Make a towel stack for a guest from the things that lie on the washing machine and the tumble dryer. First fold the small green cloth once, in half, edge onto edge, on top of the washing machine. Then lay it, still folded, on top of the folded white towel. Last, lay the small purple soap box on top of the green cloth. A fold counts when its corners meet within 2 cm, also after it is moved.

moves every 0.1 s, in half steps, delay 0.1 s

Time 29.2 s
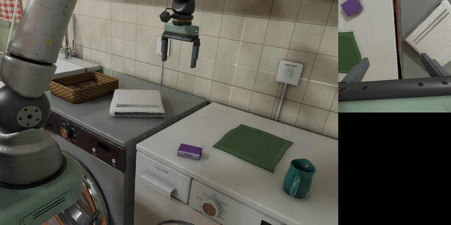C524 R514551473500600500419500559110e451474411

hold
B500495500
B500482500
B500466500
B499456500
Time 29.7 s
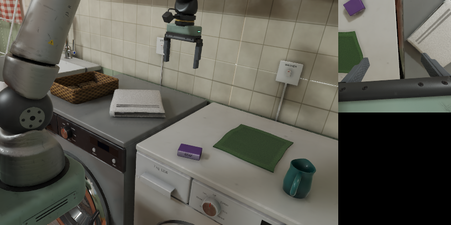C524 R520551469500600500419500559110e457474406

B499455500
B500462501
B500476501
hold
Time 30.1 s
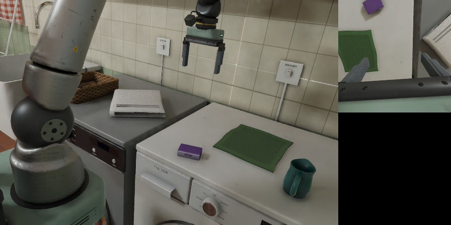C524 R533551459500600500419500559110e471474396

hold
hold
hold
hold
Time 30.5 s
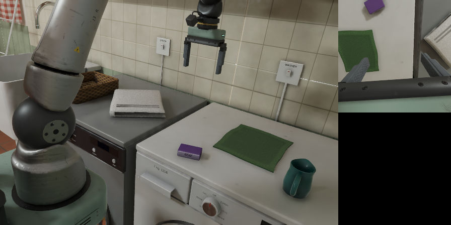C524 R532551459500600500419500559110e470474396

hold
R520506486
R540512470500502500500
R561518455
R571522445500504500500
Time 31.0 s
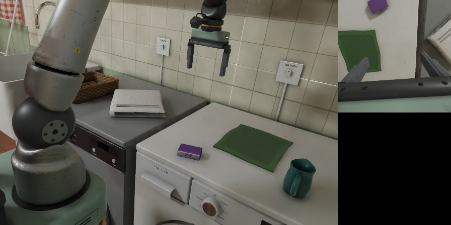C524 R538553455500600500419500559110e473475396

R578526441
R580524439500504500500
R581524438
R580524439502502499500
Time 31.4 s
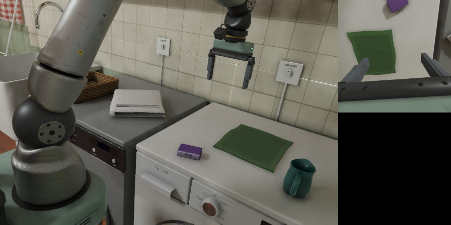C524 R556558441499600500421500562110e482479395

R576524442500504497500
R571522445499504498500
R555518459
R537512472500502500500
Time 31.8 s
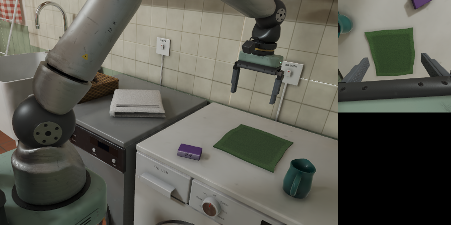C524 R572563428500600500422500563110e492484394

R518504487
R507502495
hold
hold
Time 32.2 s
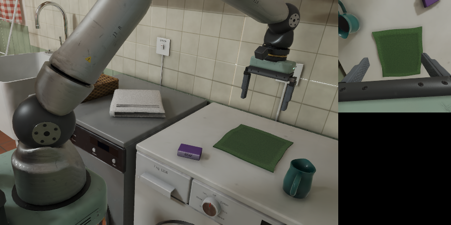C524 R575564426500600500423500564110e493485393

R516518506500500500489
R534538510501498502471
R552558515502498503500
R563570517502498503481
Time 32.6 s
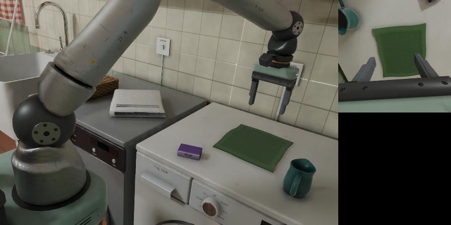C524 R582572428499600501422498563081e501491396

R569576518502498503500
R567576519505498504481
R561574518505498504500
R556574514
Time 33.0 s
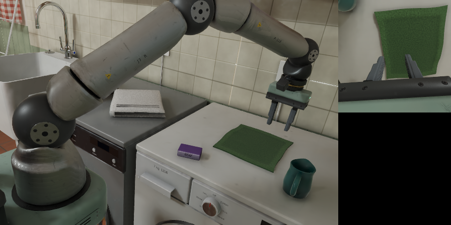C524 R595586431495600503422494562043e513504399

R541570510503498500500
R522562507
R510554503
R503544500
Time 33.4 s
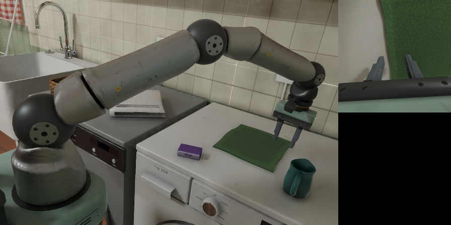C524 R603603433494600504421493561043e524522401

R499526498
hold
hold
hold
R500500500
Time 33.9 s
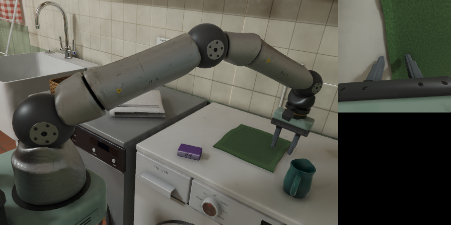C524 R603606433495600505421493561043e524523401

R502504499
R502508499
R500510500
R500508500
R500508500
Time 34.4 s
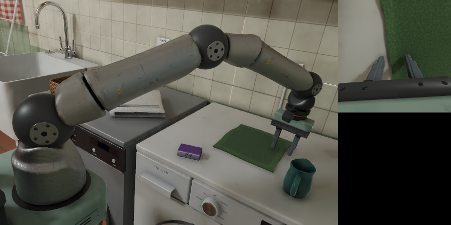C524 R603607433495600505421493561043e524523401

R500510500
R500510500
R500508500
R500512500
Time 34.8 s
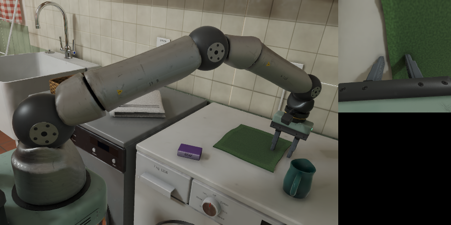C524 R603609433495600505421493561043e525524401

R500500500
hold
hold
hold
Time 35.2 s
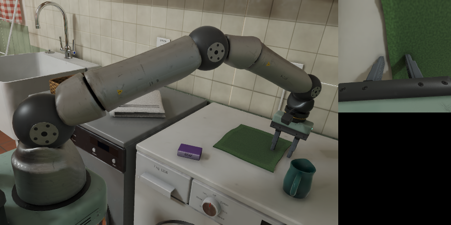C524 R603609433495600505421493561043e525524401

hold
hold
R501504502
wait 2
R500504500500500500460
R500504500500500500460
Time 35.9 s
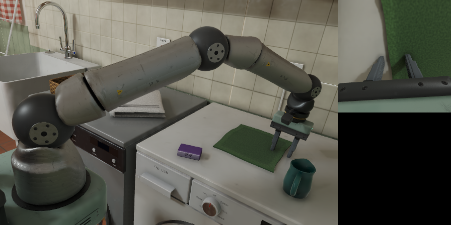C524 R603609433495600504421493561043e525524401

R498504501500500500460
hold
R500506500
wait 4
R498500501488500486500
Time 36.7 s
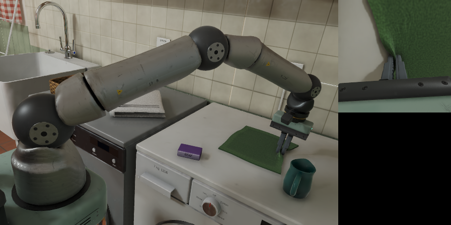C524 R603609433495600505421493561004e525524401

R497494502478500472500
R495488503473500465500
R497486502473500465500
R495486503472500466500
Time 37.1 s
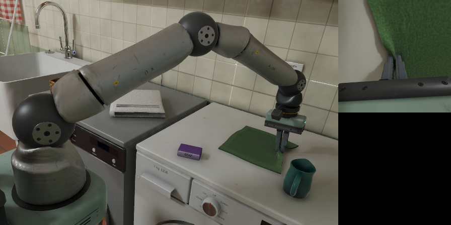C524 R602607433514598489422518560004e514514411

R493486505472502466500
R493484507473500465500
R491486509473500465500
R489488508473500465500
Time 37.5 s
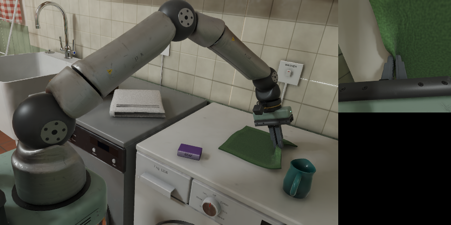C524 R601604434538587470431549553004e502511426

R487492509473500465500
R485492510473500465500
R485492513474500467500
R480492517479500470500
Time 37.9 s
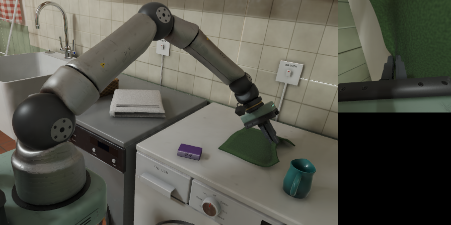C524 R598602436558567454447574541004e488518442

R475492520483500475500
R468494525488500486500
R460498530
R456502531502500503500
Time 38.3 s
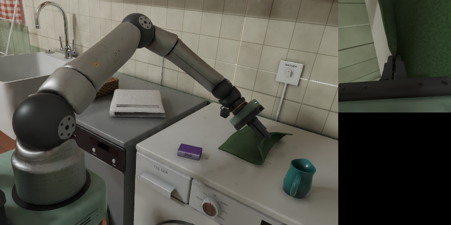C524 R592601442567553447458585532004e477523450

R455504534506500508500
R459506531509500513500
R460510530513500518500
R464512525517500525500
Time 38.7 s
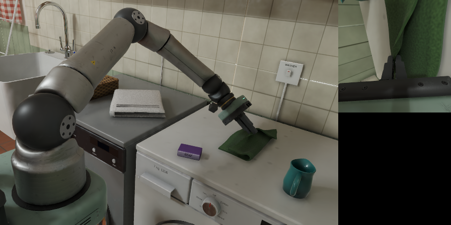C524 R582602449563560451452580537004e474517448

R469512522520502525500
R483506514514500517500
R495502506
R498502501501500502500
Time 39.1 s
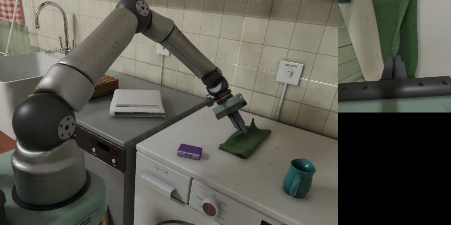C524 R577603453553574458442568545004e478511443

hold
R500500500
hold
hold
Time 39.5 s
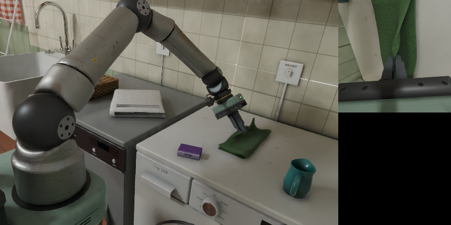C524 R577604453553574458442568545004e477511443

hold
hold
hold
hold
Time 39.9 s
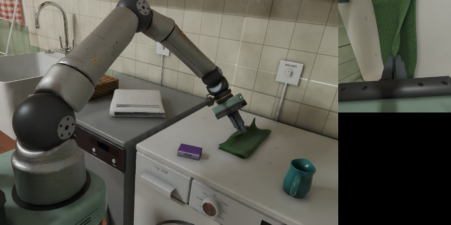C524 R577603453553574458442568545004e477511443

R500500500501500502532
hold
hold
hold
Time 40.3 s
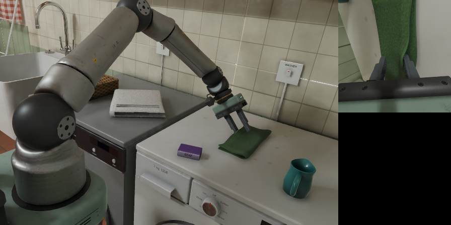C524 R577603453553574459441567545036e478511443

R495492503
R484478511
R474464516503506500504
R474454511510516500500
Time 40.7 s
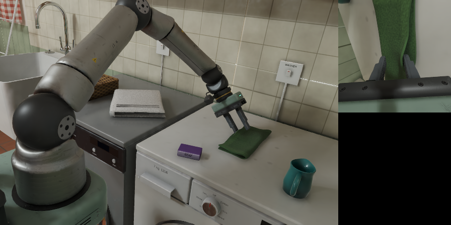C524 R575601454553574459441567545036e476510443

R478450496519532503509
R481448479529546504500
R484458470535556505500
R486474466536558506500
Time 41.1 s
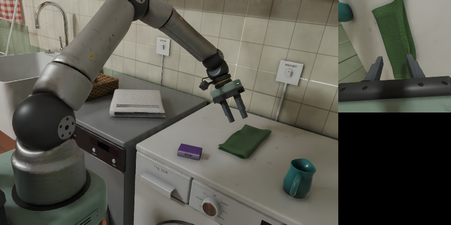C524 R569589453540582460457555571049e476500435

R489486464536558506500
R489492459539560507500
R486496456541562506500
R490496454541562506500
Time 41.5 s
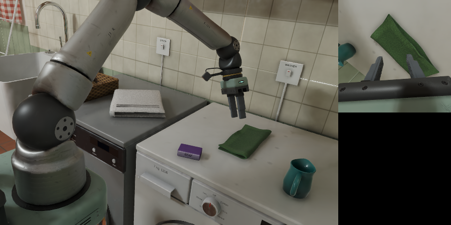C524 R566586444520594473495529596049e480493425

R490496454541562506500
R492496454539562507500
R492496457536558506500
R494496460535554505500
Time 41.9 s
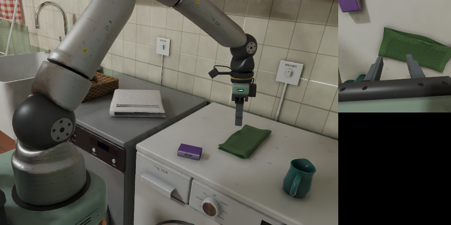C524 R564585435509599493536503593049e481488416

R495496472527540503500
R498498487511518502500
hold
hold
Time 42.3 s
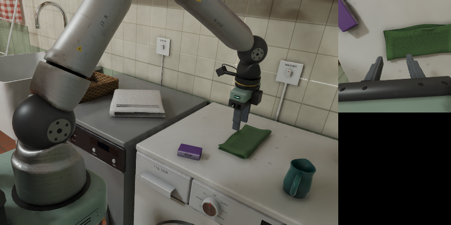C524 R563585429507599510562488578049e481483408

hold
R501520502500500500505
R501542504498500501513
R501562504497498502500
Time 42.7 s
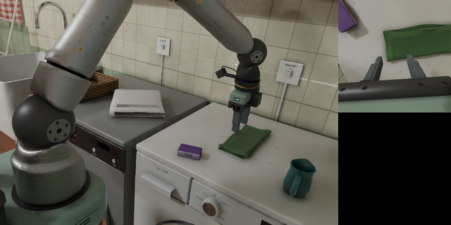C524 R563589430507599509562489578062e483485410

R501572502
R501570502498500501500
R500558503
R498540501
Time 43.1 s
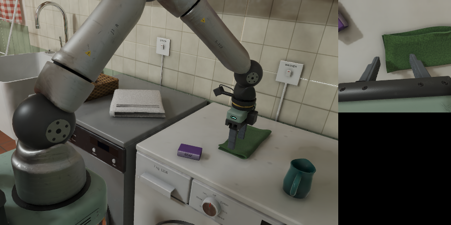C524 R563603430506600508561491579062e488490413

R500524497e508512511
R502518499
R501516502
R500508500
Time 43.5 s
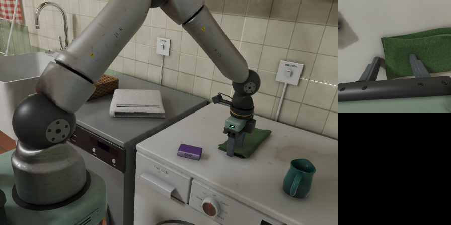C524 R564609430506600508561490579062e491493416

hold
hold
R500504500500500500460
R500504500500500500460
R498502501500500500490
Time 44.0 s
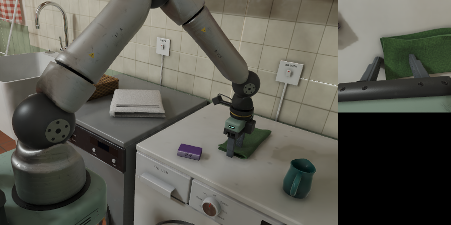C524 R564609430506599508561490579029e491493416

R496504498498500501490
R499504498498500501490
R500504500500500500490
R500504500500500500490
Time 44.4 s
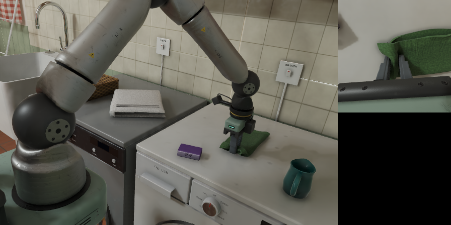C524 R563609430506600508561490579024e490493416

R498504501498500501490
R497504500500500503492
R497506500500500503494
R499506498498500501495
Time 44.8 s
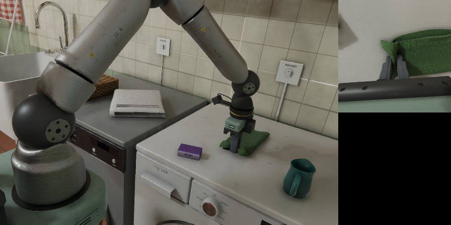C524 R564608430506599508561490579009e491493416

R499506498500500500495
hold
hold
hold
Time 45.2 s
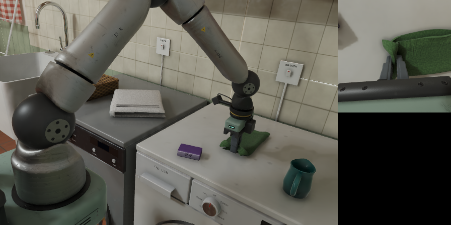C524 R564608430507599509561489579008e490493415

R500486503500502500500
R503466508503502498500
R505446511507500495500
R509430516510500493500
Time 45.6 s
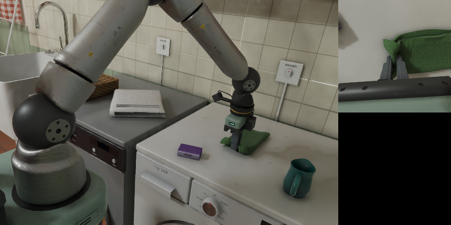C524 R564605431507599510561488578008e489491415

R504420527511498492500
R496416539513496491500
R488414552515494490500
R482414561516492491500
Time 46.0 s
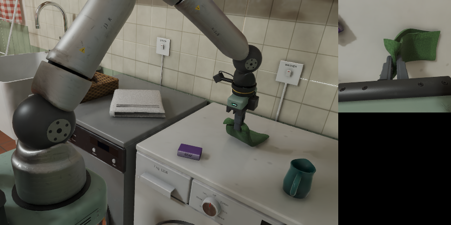C524 R564586438514597519558476578008e479482408

R480416565518492490500
R478418567518492490500
R475418569518490490500
R472420571518490490500
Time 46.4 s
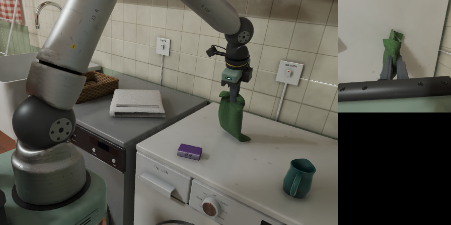C524 R560567453519593532551463577008e470476402

R466426573516490489500
R458434576516490489500
R451446580516488491500
R444456581514484495500
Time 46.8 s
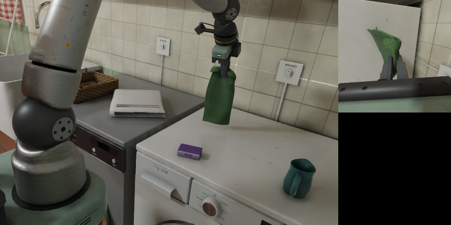C524 R552551470524587544542450576008e463473399

R435468582510484498500
R428478579509484499500
R426490579508484497500
R425496577508484497500
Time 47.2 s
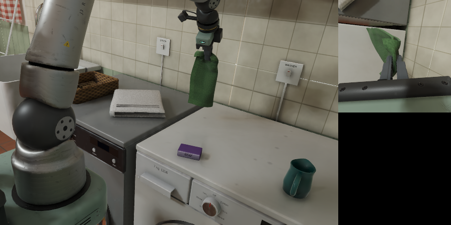C524 R537545488520583552532444576008e460473400

R422500577509484499500
R423500575509486499500
R423500575508486497500
R422500577506484498500
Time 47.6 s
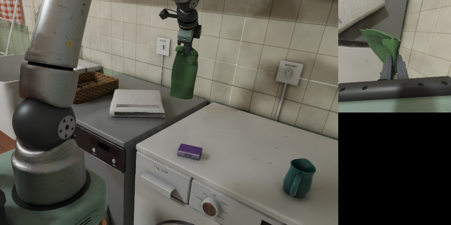C524 R520545505514580559523439576008e457474404

R423502575506484498500
R423502575509484499500
R423500575509486499500
R422500577508486497500
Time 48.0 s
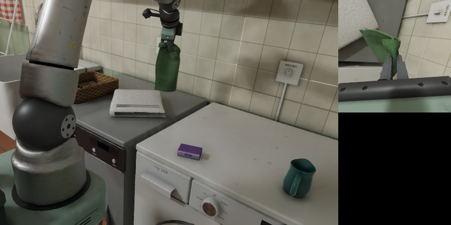C524 R503545523508576564514436575008e455476410

R421502575508484497500e483518539
R424500573509484499500
R429500569507486500500
R436500562506488498500
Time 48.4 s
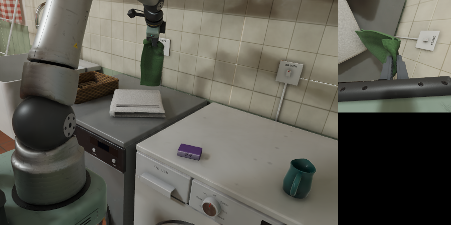C524 R487545540502573568505432573008e452481419

R446500552506490498500
R457500543506490498500
R467500530504492499500
R478498520
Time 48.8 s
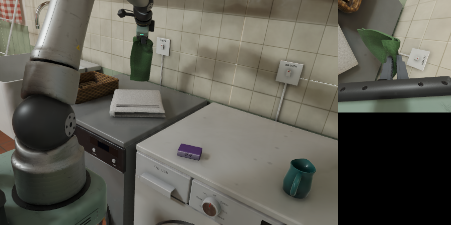C524 R475546551497571571499429571008e450484425

R490500510502498499500
R498500504
hold
hold
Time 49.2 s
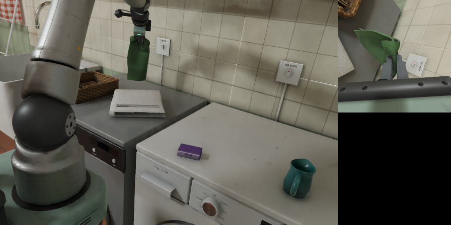C524 R473546553497570571498429570008e450485426

hold
hold
hold
R500498500502498499500
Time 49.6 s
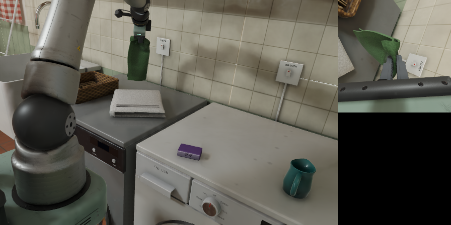C524 R473545553497570571498429570008e450485426

hold
R500500500
hold
hold
hold
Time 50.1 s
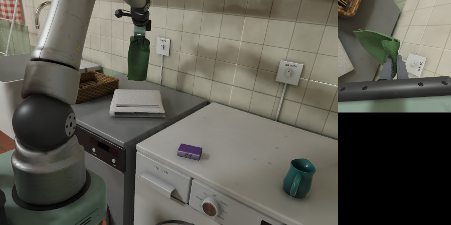C524 R473545553496570571498428570008e450485426

hold
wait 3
R496508483502496499500
R493518466502492499500
R495522455502492499500
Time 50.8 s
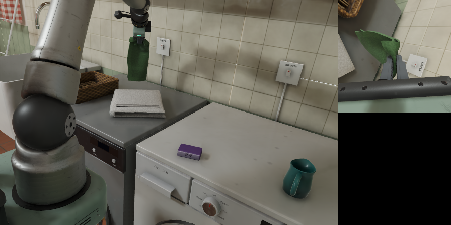C524 R473547549495569572496428569008e451483423

R497522453502494499500
R501522448
R505524445499498498500
R506528442496498498500
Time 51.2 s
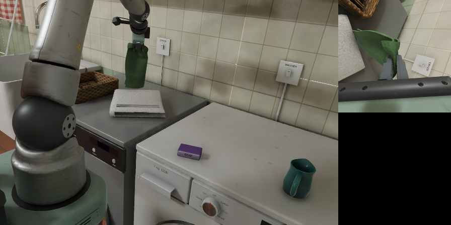C524 R473553538493569572493428569008e454478414

R505532438494500499500
R503542434490500500500
R505554433486498498500
R502562433481498497500
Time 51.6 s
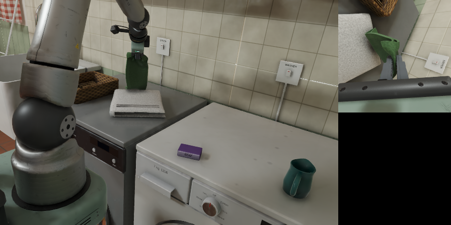C524 R473562523494574567493433574007e454475408

R501566431476500497500
R497568433471500496500
R496570435466500497500
R496566439463500496500
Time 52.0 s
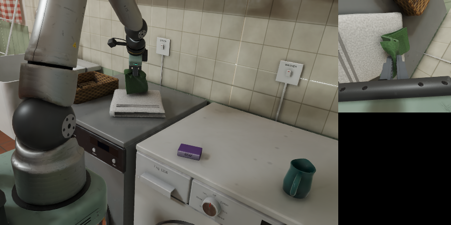C524 R473575510495585553492447584007e452475407

R501560446462500495500
R507552454465500495500
R511546463472500498500
R517542471480500499500
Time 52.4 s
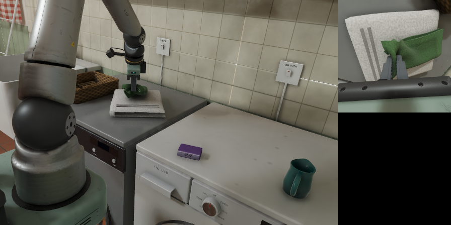C524 R473589498497596527491473596007e448478415

R521538481486500498500
R525528487492500499500
R521518492
R514510495
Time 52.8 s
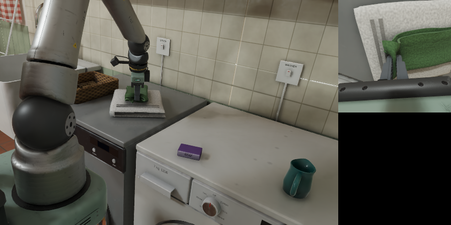C524 R478595494498598521491479597007e450480418

hold
hold
hold
R500500500500500500540
R500500500500500500540
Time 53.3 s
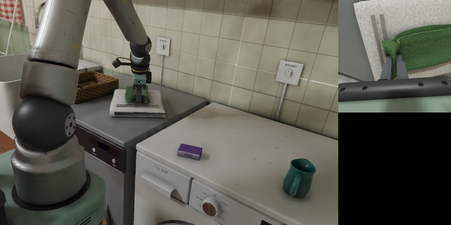C524 R479596494498598521491479597007e451480419

R500500500500500500540
R500500500500500500512
hold
hold
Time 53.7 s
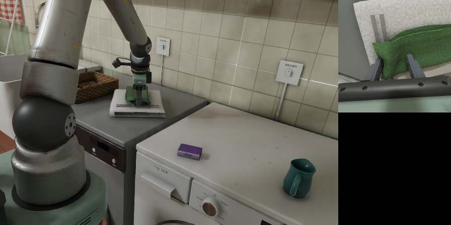C524 R479596494498598521491479597050e451480419

R499488498
R499466496
R500448497
R502442499500500500503
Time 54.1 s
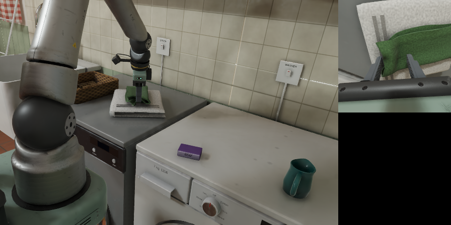C524 R479589493498598521491479597050e450478415

R500434507500500500510
R498426514
R498430518497500500504
R499446516
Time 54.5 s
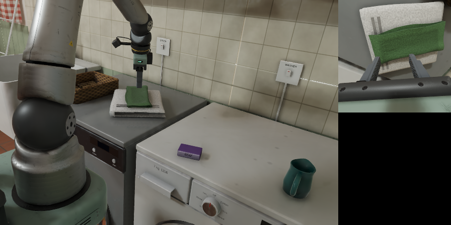C524 R479574496498598521491479597064e448475410

R500468510500500500500
R500486503
hold
hold
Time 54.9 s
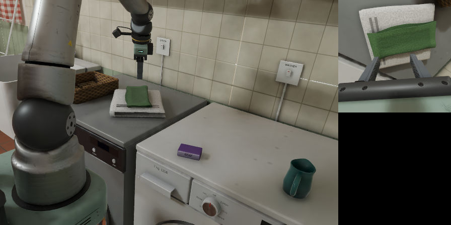C524 R479569497498598521491479597064e448475409

R514502478498504501503
R530502455496506501508
R545500432494510499500
R555500418493512500505
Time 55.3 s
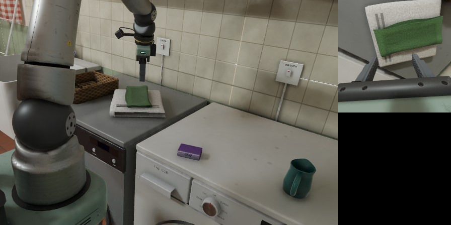C524 R484570488499598518496482598072e449473404

R559498410493512500500
R559500410491514501505
R559502410491514501500
R561502409491514501506
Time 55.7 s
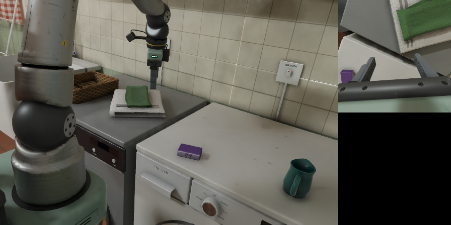C524 R497570468500599513506487599082e451470395

R559504410490514500500
R559512410490514500500
R559522413493512500500
R557530414493510500500
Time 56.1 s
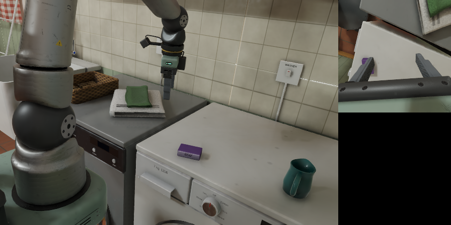C524 R510572447500600507516493598088e453469389

R553542419493510500500
R549552424493508500503
R549560427494508499500e526512533
R545566435494508499500
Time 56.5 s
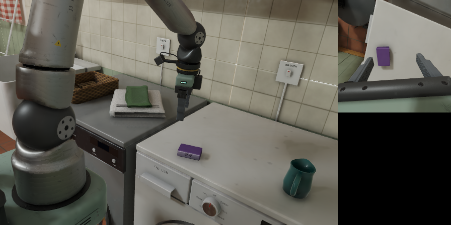C524 R521583430500600502523498597091e458471393

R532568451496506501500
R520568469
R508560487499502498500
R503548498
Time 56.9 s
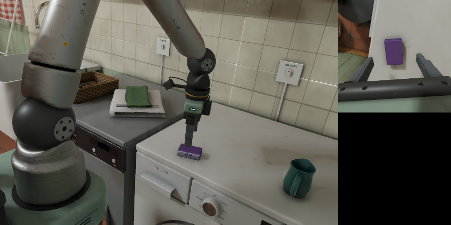C524 R526598422500600500526500597091e466475402

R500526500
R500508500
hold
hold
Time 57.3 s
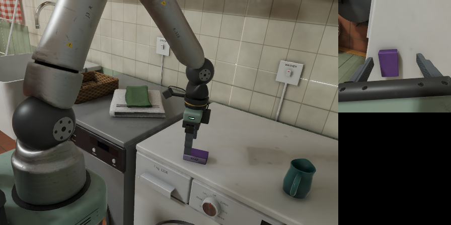C524 R526602422500600500526500597091e468476404

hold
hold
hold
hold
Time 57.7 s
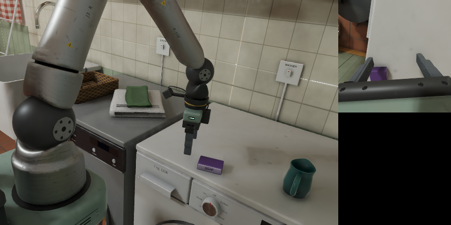C524 R526602422500600500526500597091e468476404

R500500497
R514500485
R527500472500502500500
R534502464
R535502463500502500500
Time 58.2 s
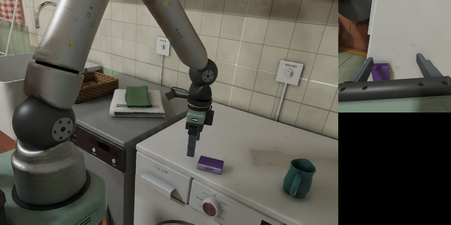C524 R530602418500600500527500596091e471477403

R535502463
R534502464500502500500
R527508469500504500500
R521514478500502500488
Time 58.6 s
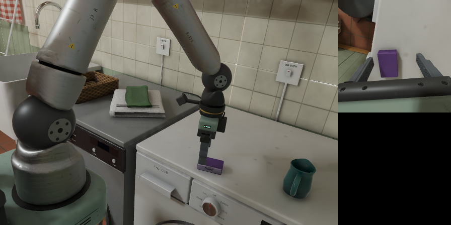C524 R536602411500600500528500596091e475478402

R512518489
R505522497500500500470
R500522500
R499518498
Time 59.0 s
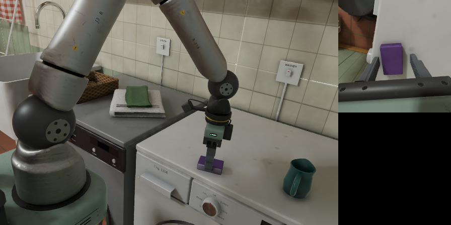C524 R539607407500600500529500596052e480480403

R498512501
hold
hold
hold
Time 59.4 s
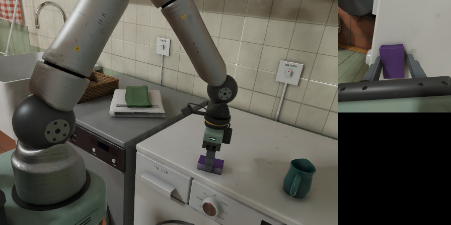C524 R539608407500600500529500596052e480481404

R500502500500500500497
hold
R500504503502500499497
hold
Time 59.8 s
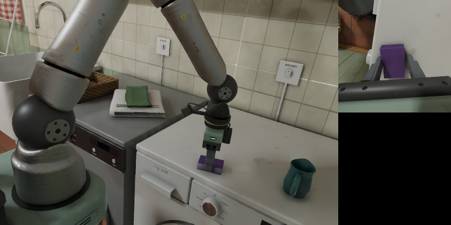C524 R539608407500600500529500596047e480481404

R500502503501500502497
hold
R500502503502500499497
hold
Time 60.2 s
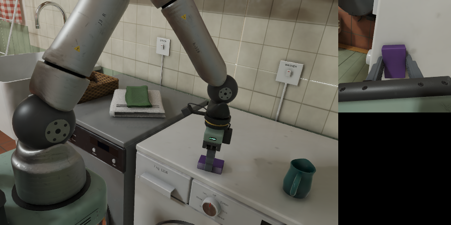C524 R539608407500600500529500596042e480481404

R500502503500500500497
hold
hold
hold
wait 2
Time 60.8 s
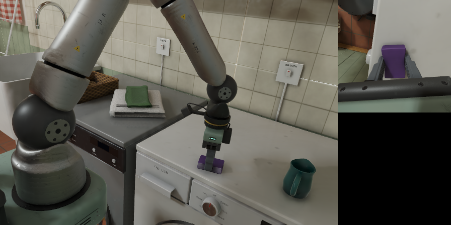C524 R539608407500600499529501596040e480481404

R500500500500500500500
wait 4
R500476500
R498448504
R488432518500506500500
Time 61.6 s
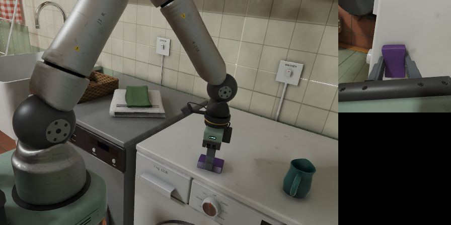C524 R539604407500600499529501596040e477479402

R480428534500514500500
R468430552501520502500
R458436566503524500500
R453454576502526499500
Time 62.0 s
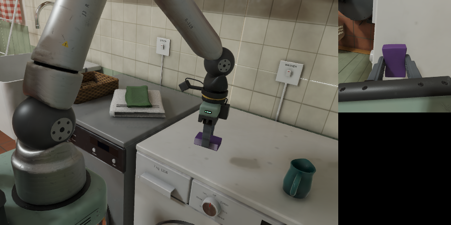C524 R535591414500600500538500593040e467474399

R446472584500528500500
R444486588500530503500
R444496588501530502500
R445500589500530500500
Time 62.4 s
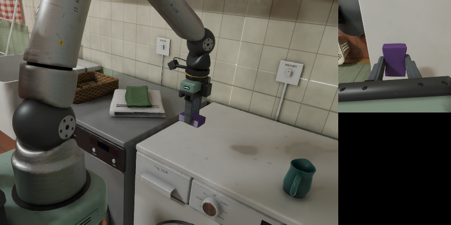C524 R522583435500600500559500581040e457472400

R444500591500528500500
R444500591503528500500
R444500588503528500500
R444500588500528500500
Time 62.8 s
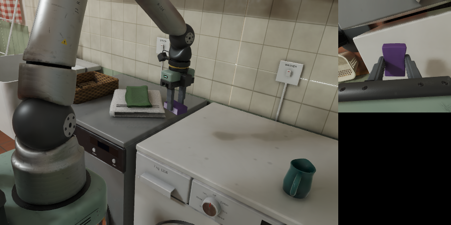C524 R510583456500600500575500566040e452475408

R444500588500530500500
R445500589500530500500
R444500588501528502500
R444500591501528502500
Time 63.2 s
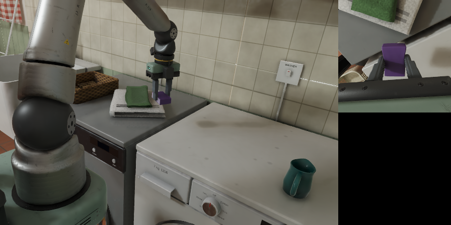C524 R498583476500600500588500547040e447479418

R444500588500528500500
R444502588500528500500
R444506588503528500500
R447516585502524499500
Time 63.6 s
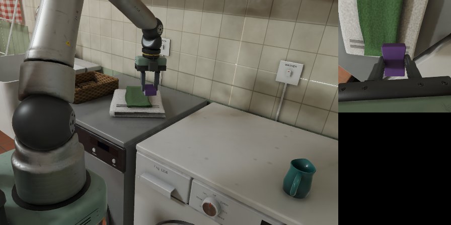C524 R486583496500600500596500527040e441487429

R450522579500518500500
R462522561501512502500
R474516540501508502500
R488508521502504499500
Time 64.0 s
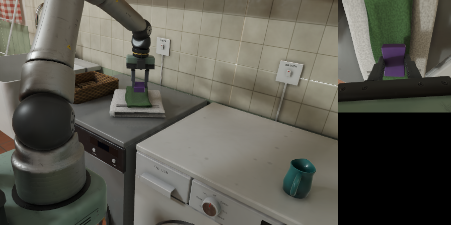C524 R477588510500600500599500515040e438494437

hold
hold
hold
hold
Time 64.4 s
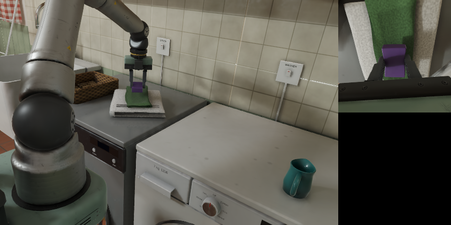C524 R476589513500600500599500513040e437495438

hold
R500514500
R500526500
R500528500
R500522500e494510509
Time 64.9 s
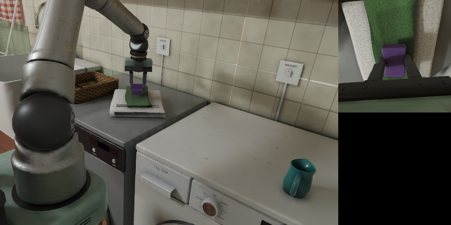C524 R476592513500600500599500513040e437497440

R500518500
R500514500
hold
hold
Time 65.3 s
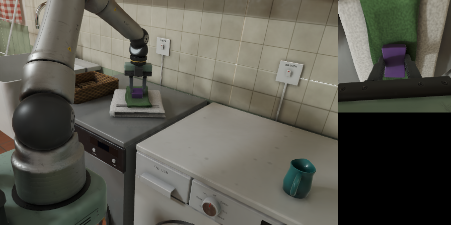C524 R476596513500600500599500513040e436498441

hold
hold
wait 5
R500502500500500500522
hold
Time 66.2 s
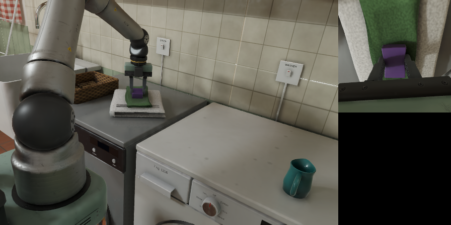C524 R476596513500600500599500513049e436498441

hold
hold
R500492500
R500470500
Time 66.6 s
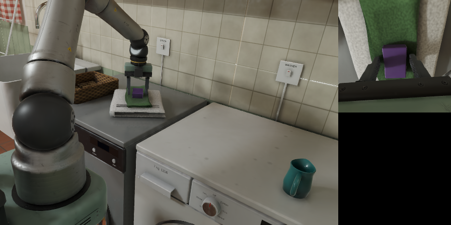C524 R476595513500600500599500513062e436498441

R499448498
R498438494
R497440485500492500506
R492454471500464500500
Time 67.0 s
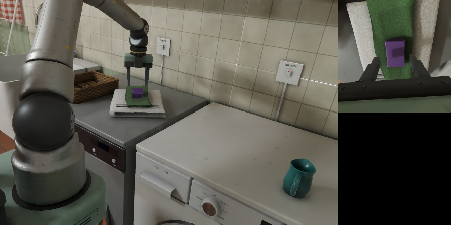C524 R475583511500600501599500516068e436493436

R487470458500438500506
R485482447498426501500
R484490438497422500507
R483492437500422500500
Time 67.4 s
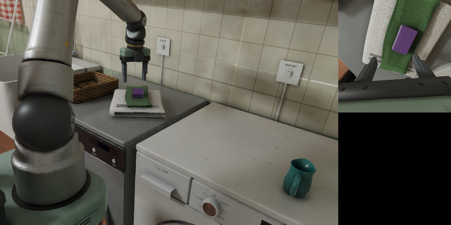C524 R472578500500600500577500564081e438483424

R483492437500420500506
R483492437500420500500
R483492437500420500507
R483492437499420498500
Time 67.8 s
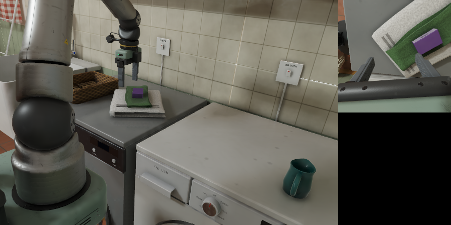C524 R468577488500600501533499594094e440477414

R483492437497422500506
R483492437498422501500
R483490437500420500506
R483490437499420498500
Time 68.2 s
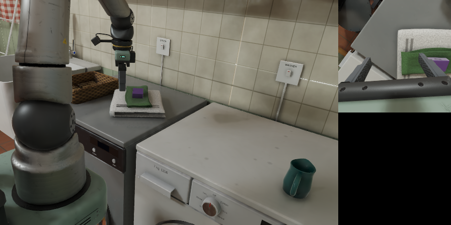C524 R464575472500600501465499594106e443470396

R483492441499424498504
R486494449498436501500
R490496461498452501500
R496498481500476500500
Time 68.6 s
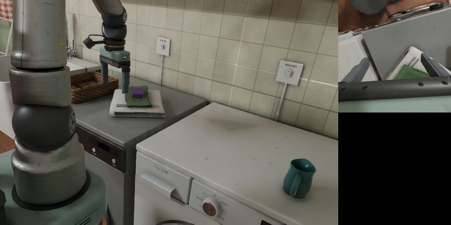C524 R461573461500600500427500569110e444468386

hold
hold
R500500500498500501500
hold
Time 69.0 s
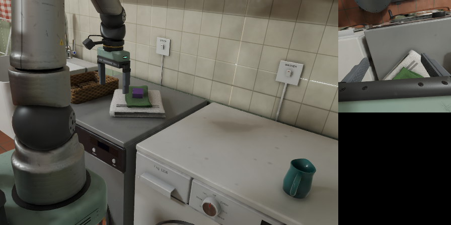C524 R460573460500600500423500563110e444467384

hold
hold
hold
hold
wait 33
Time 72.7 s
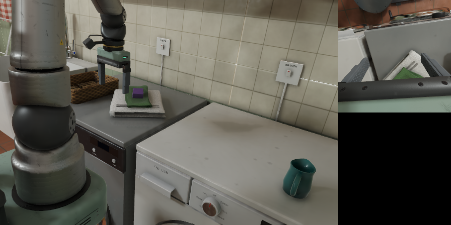C524 R460573460499600500423500564110e444467384

hold
hold
hold
hold
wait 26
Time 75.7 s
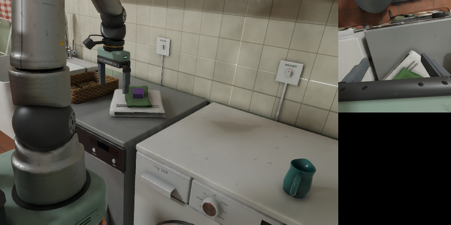C524 R460573460499600500423500564110e444467384

hold
hold
hold
hold
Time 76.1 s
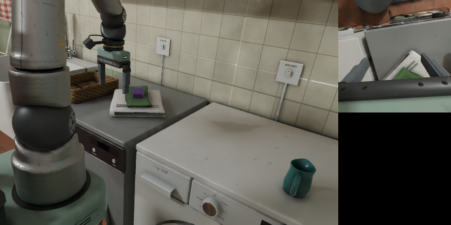C524 R460573460499600500423500564110e444467384

hold
hold
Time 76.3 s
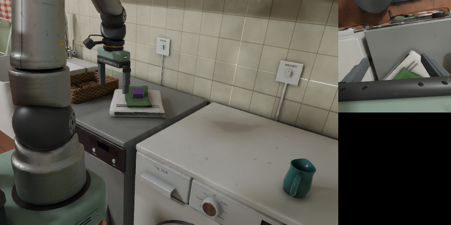C524 R460573460499600500423500564110e444467384

hold
hold
hold
hold
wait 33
done
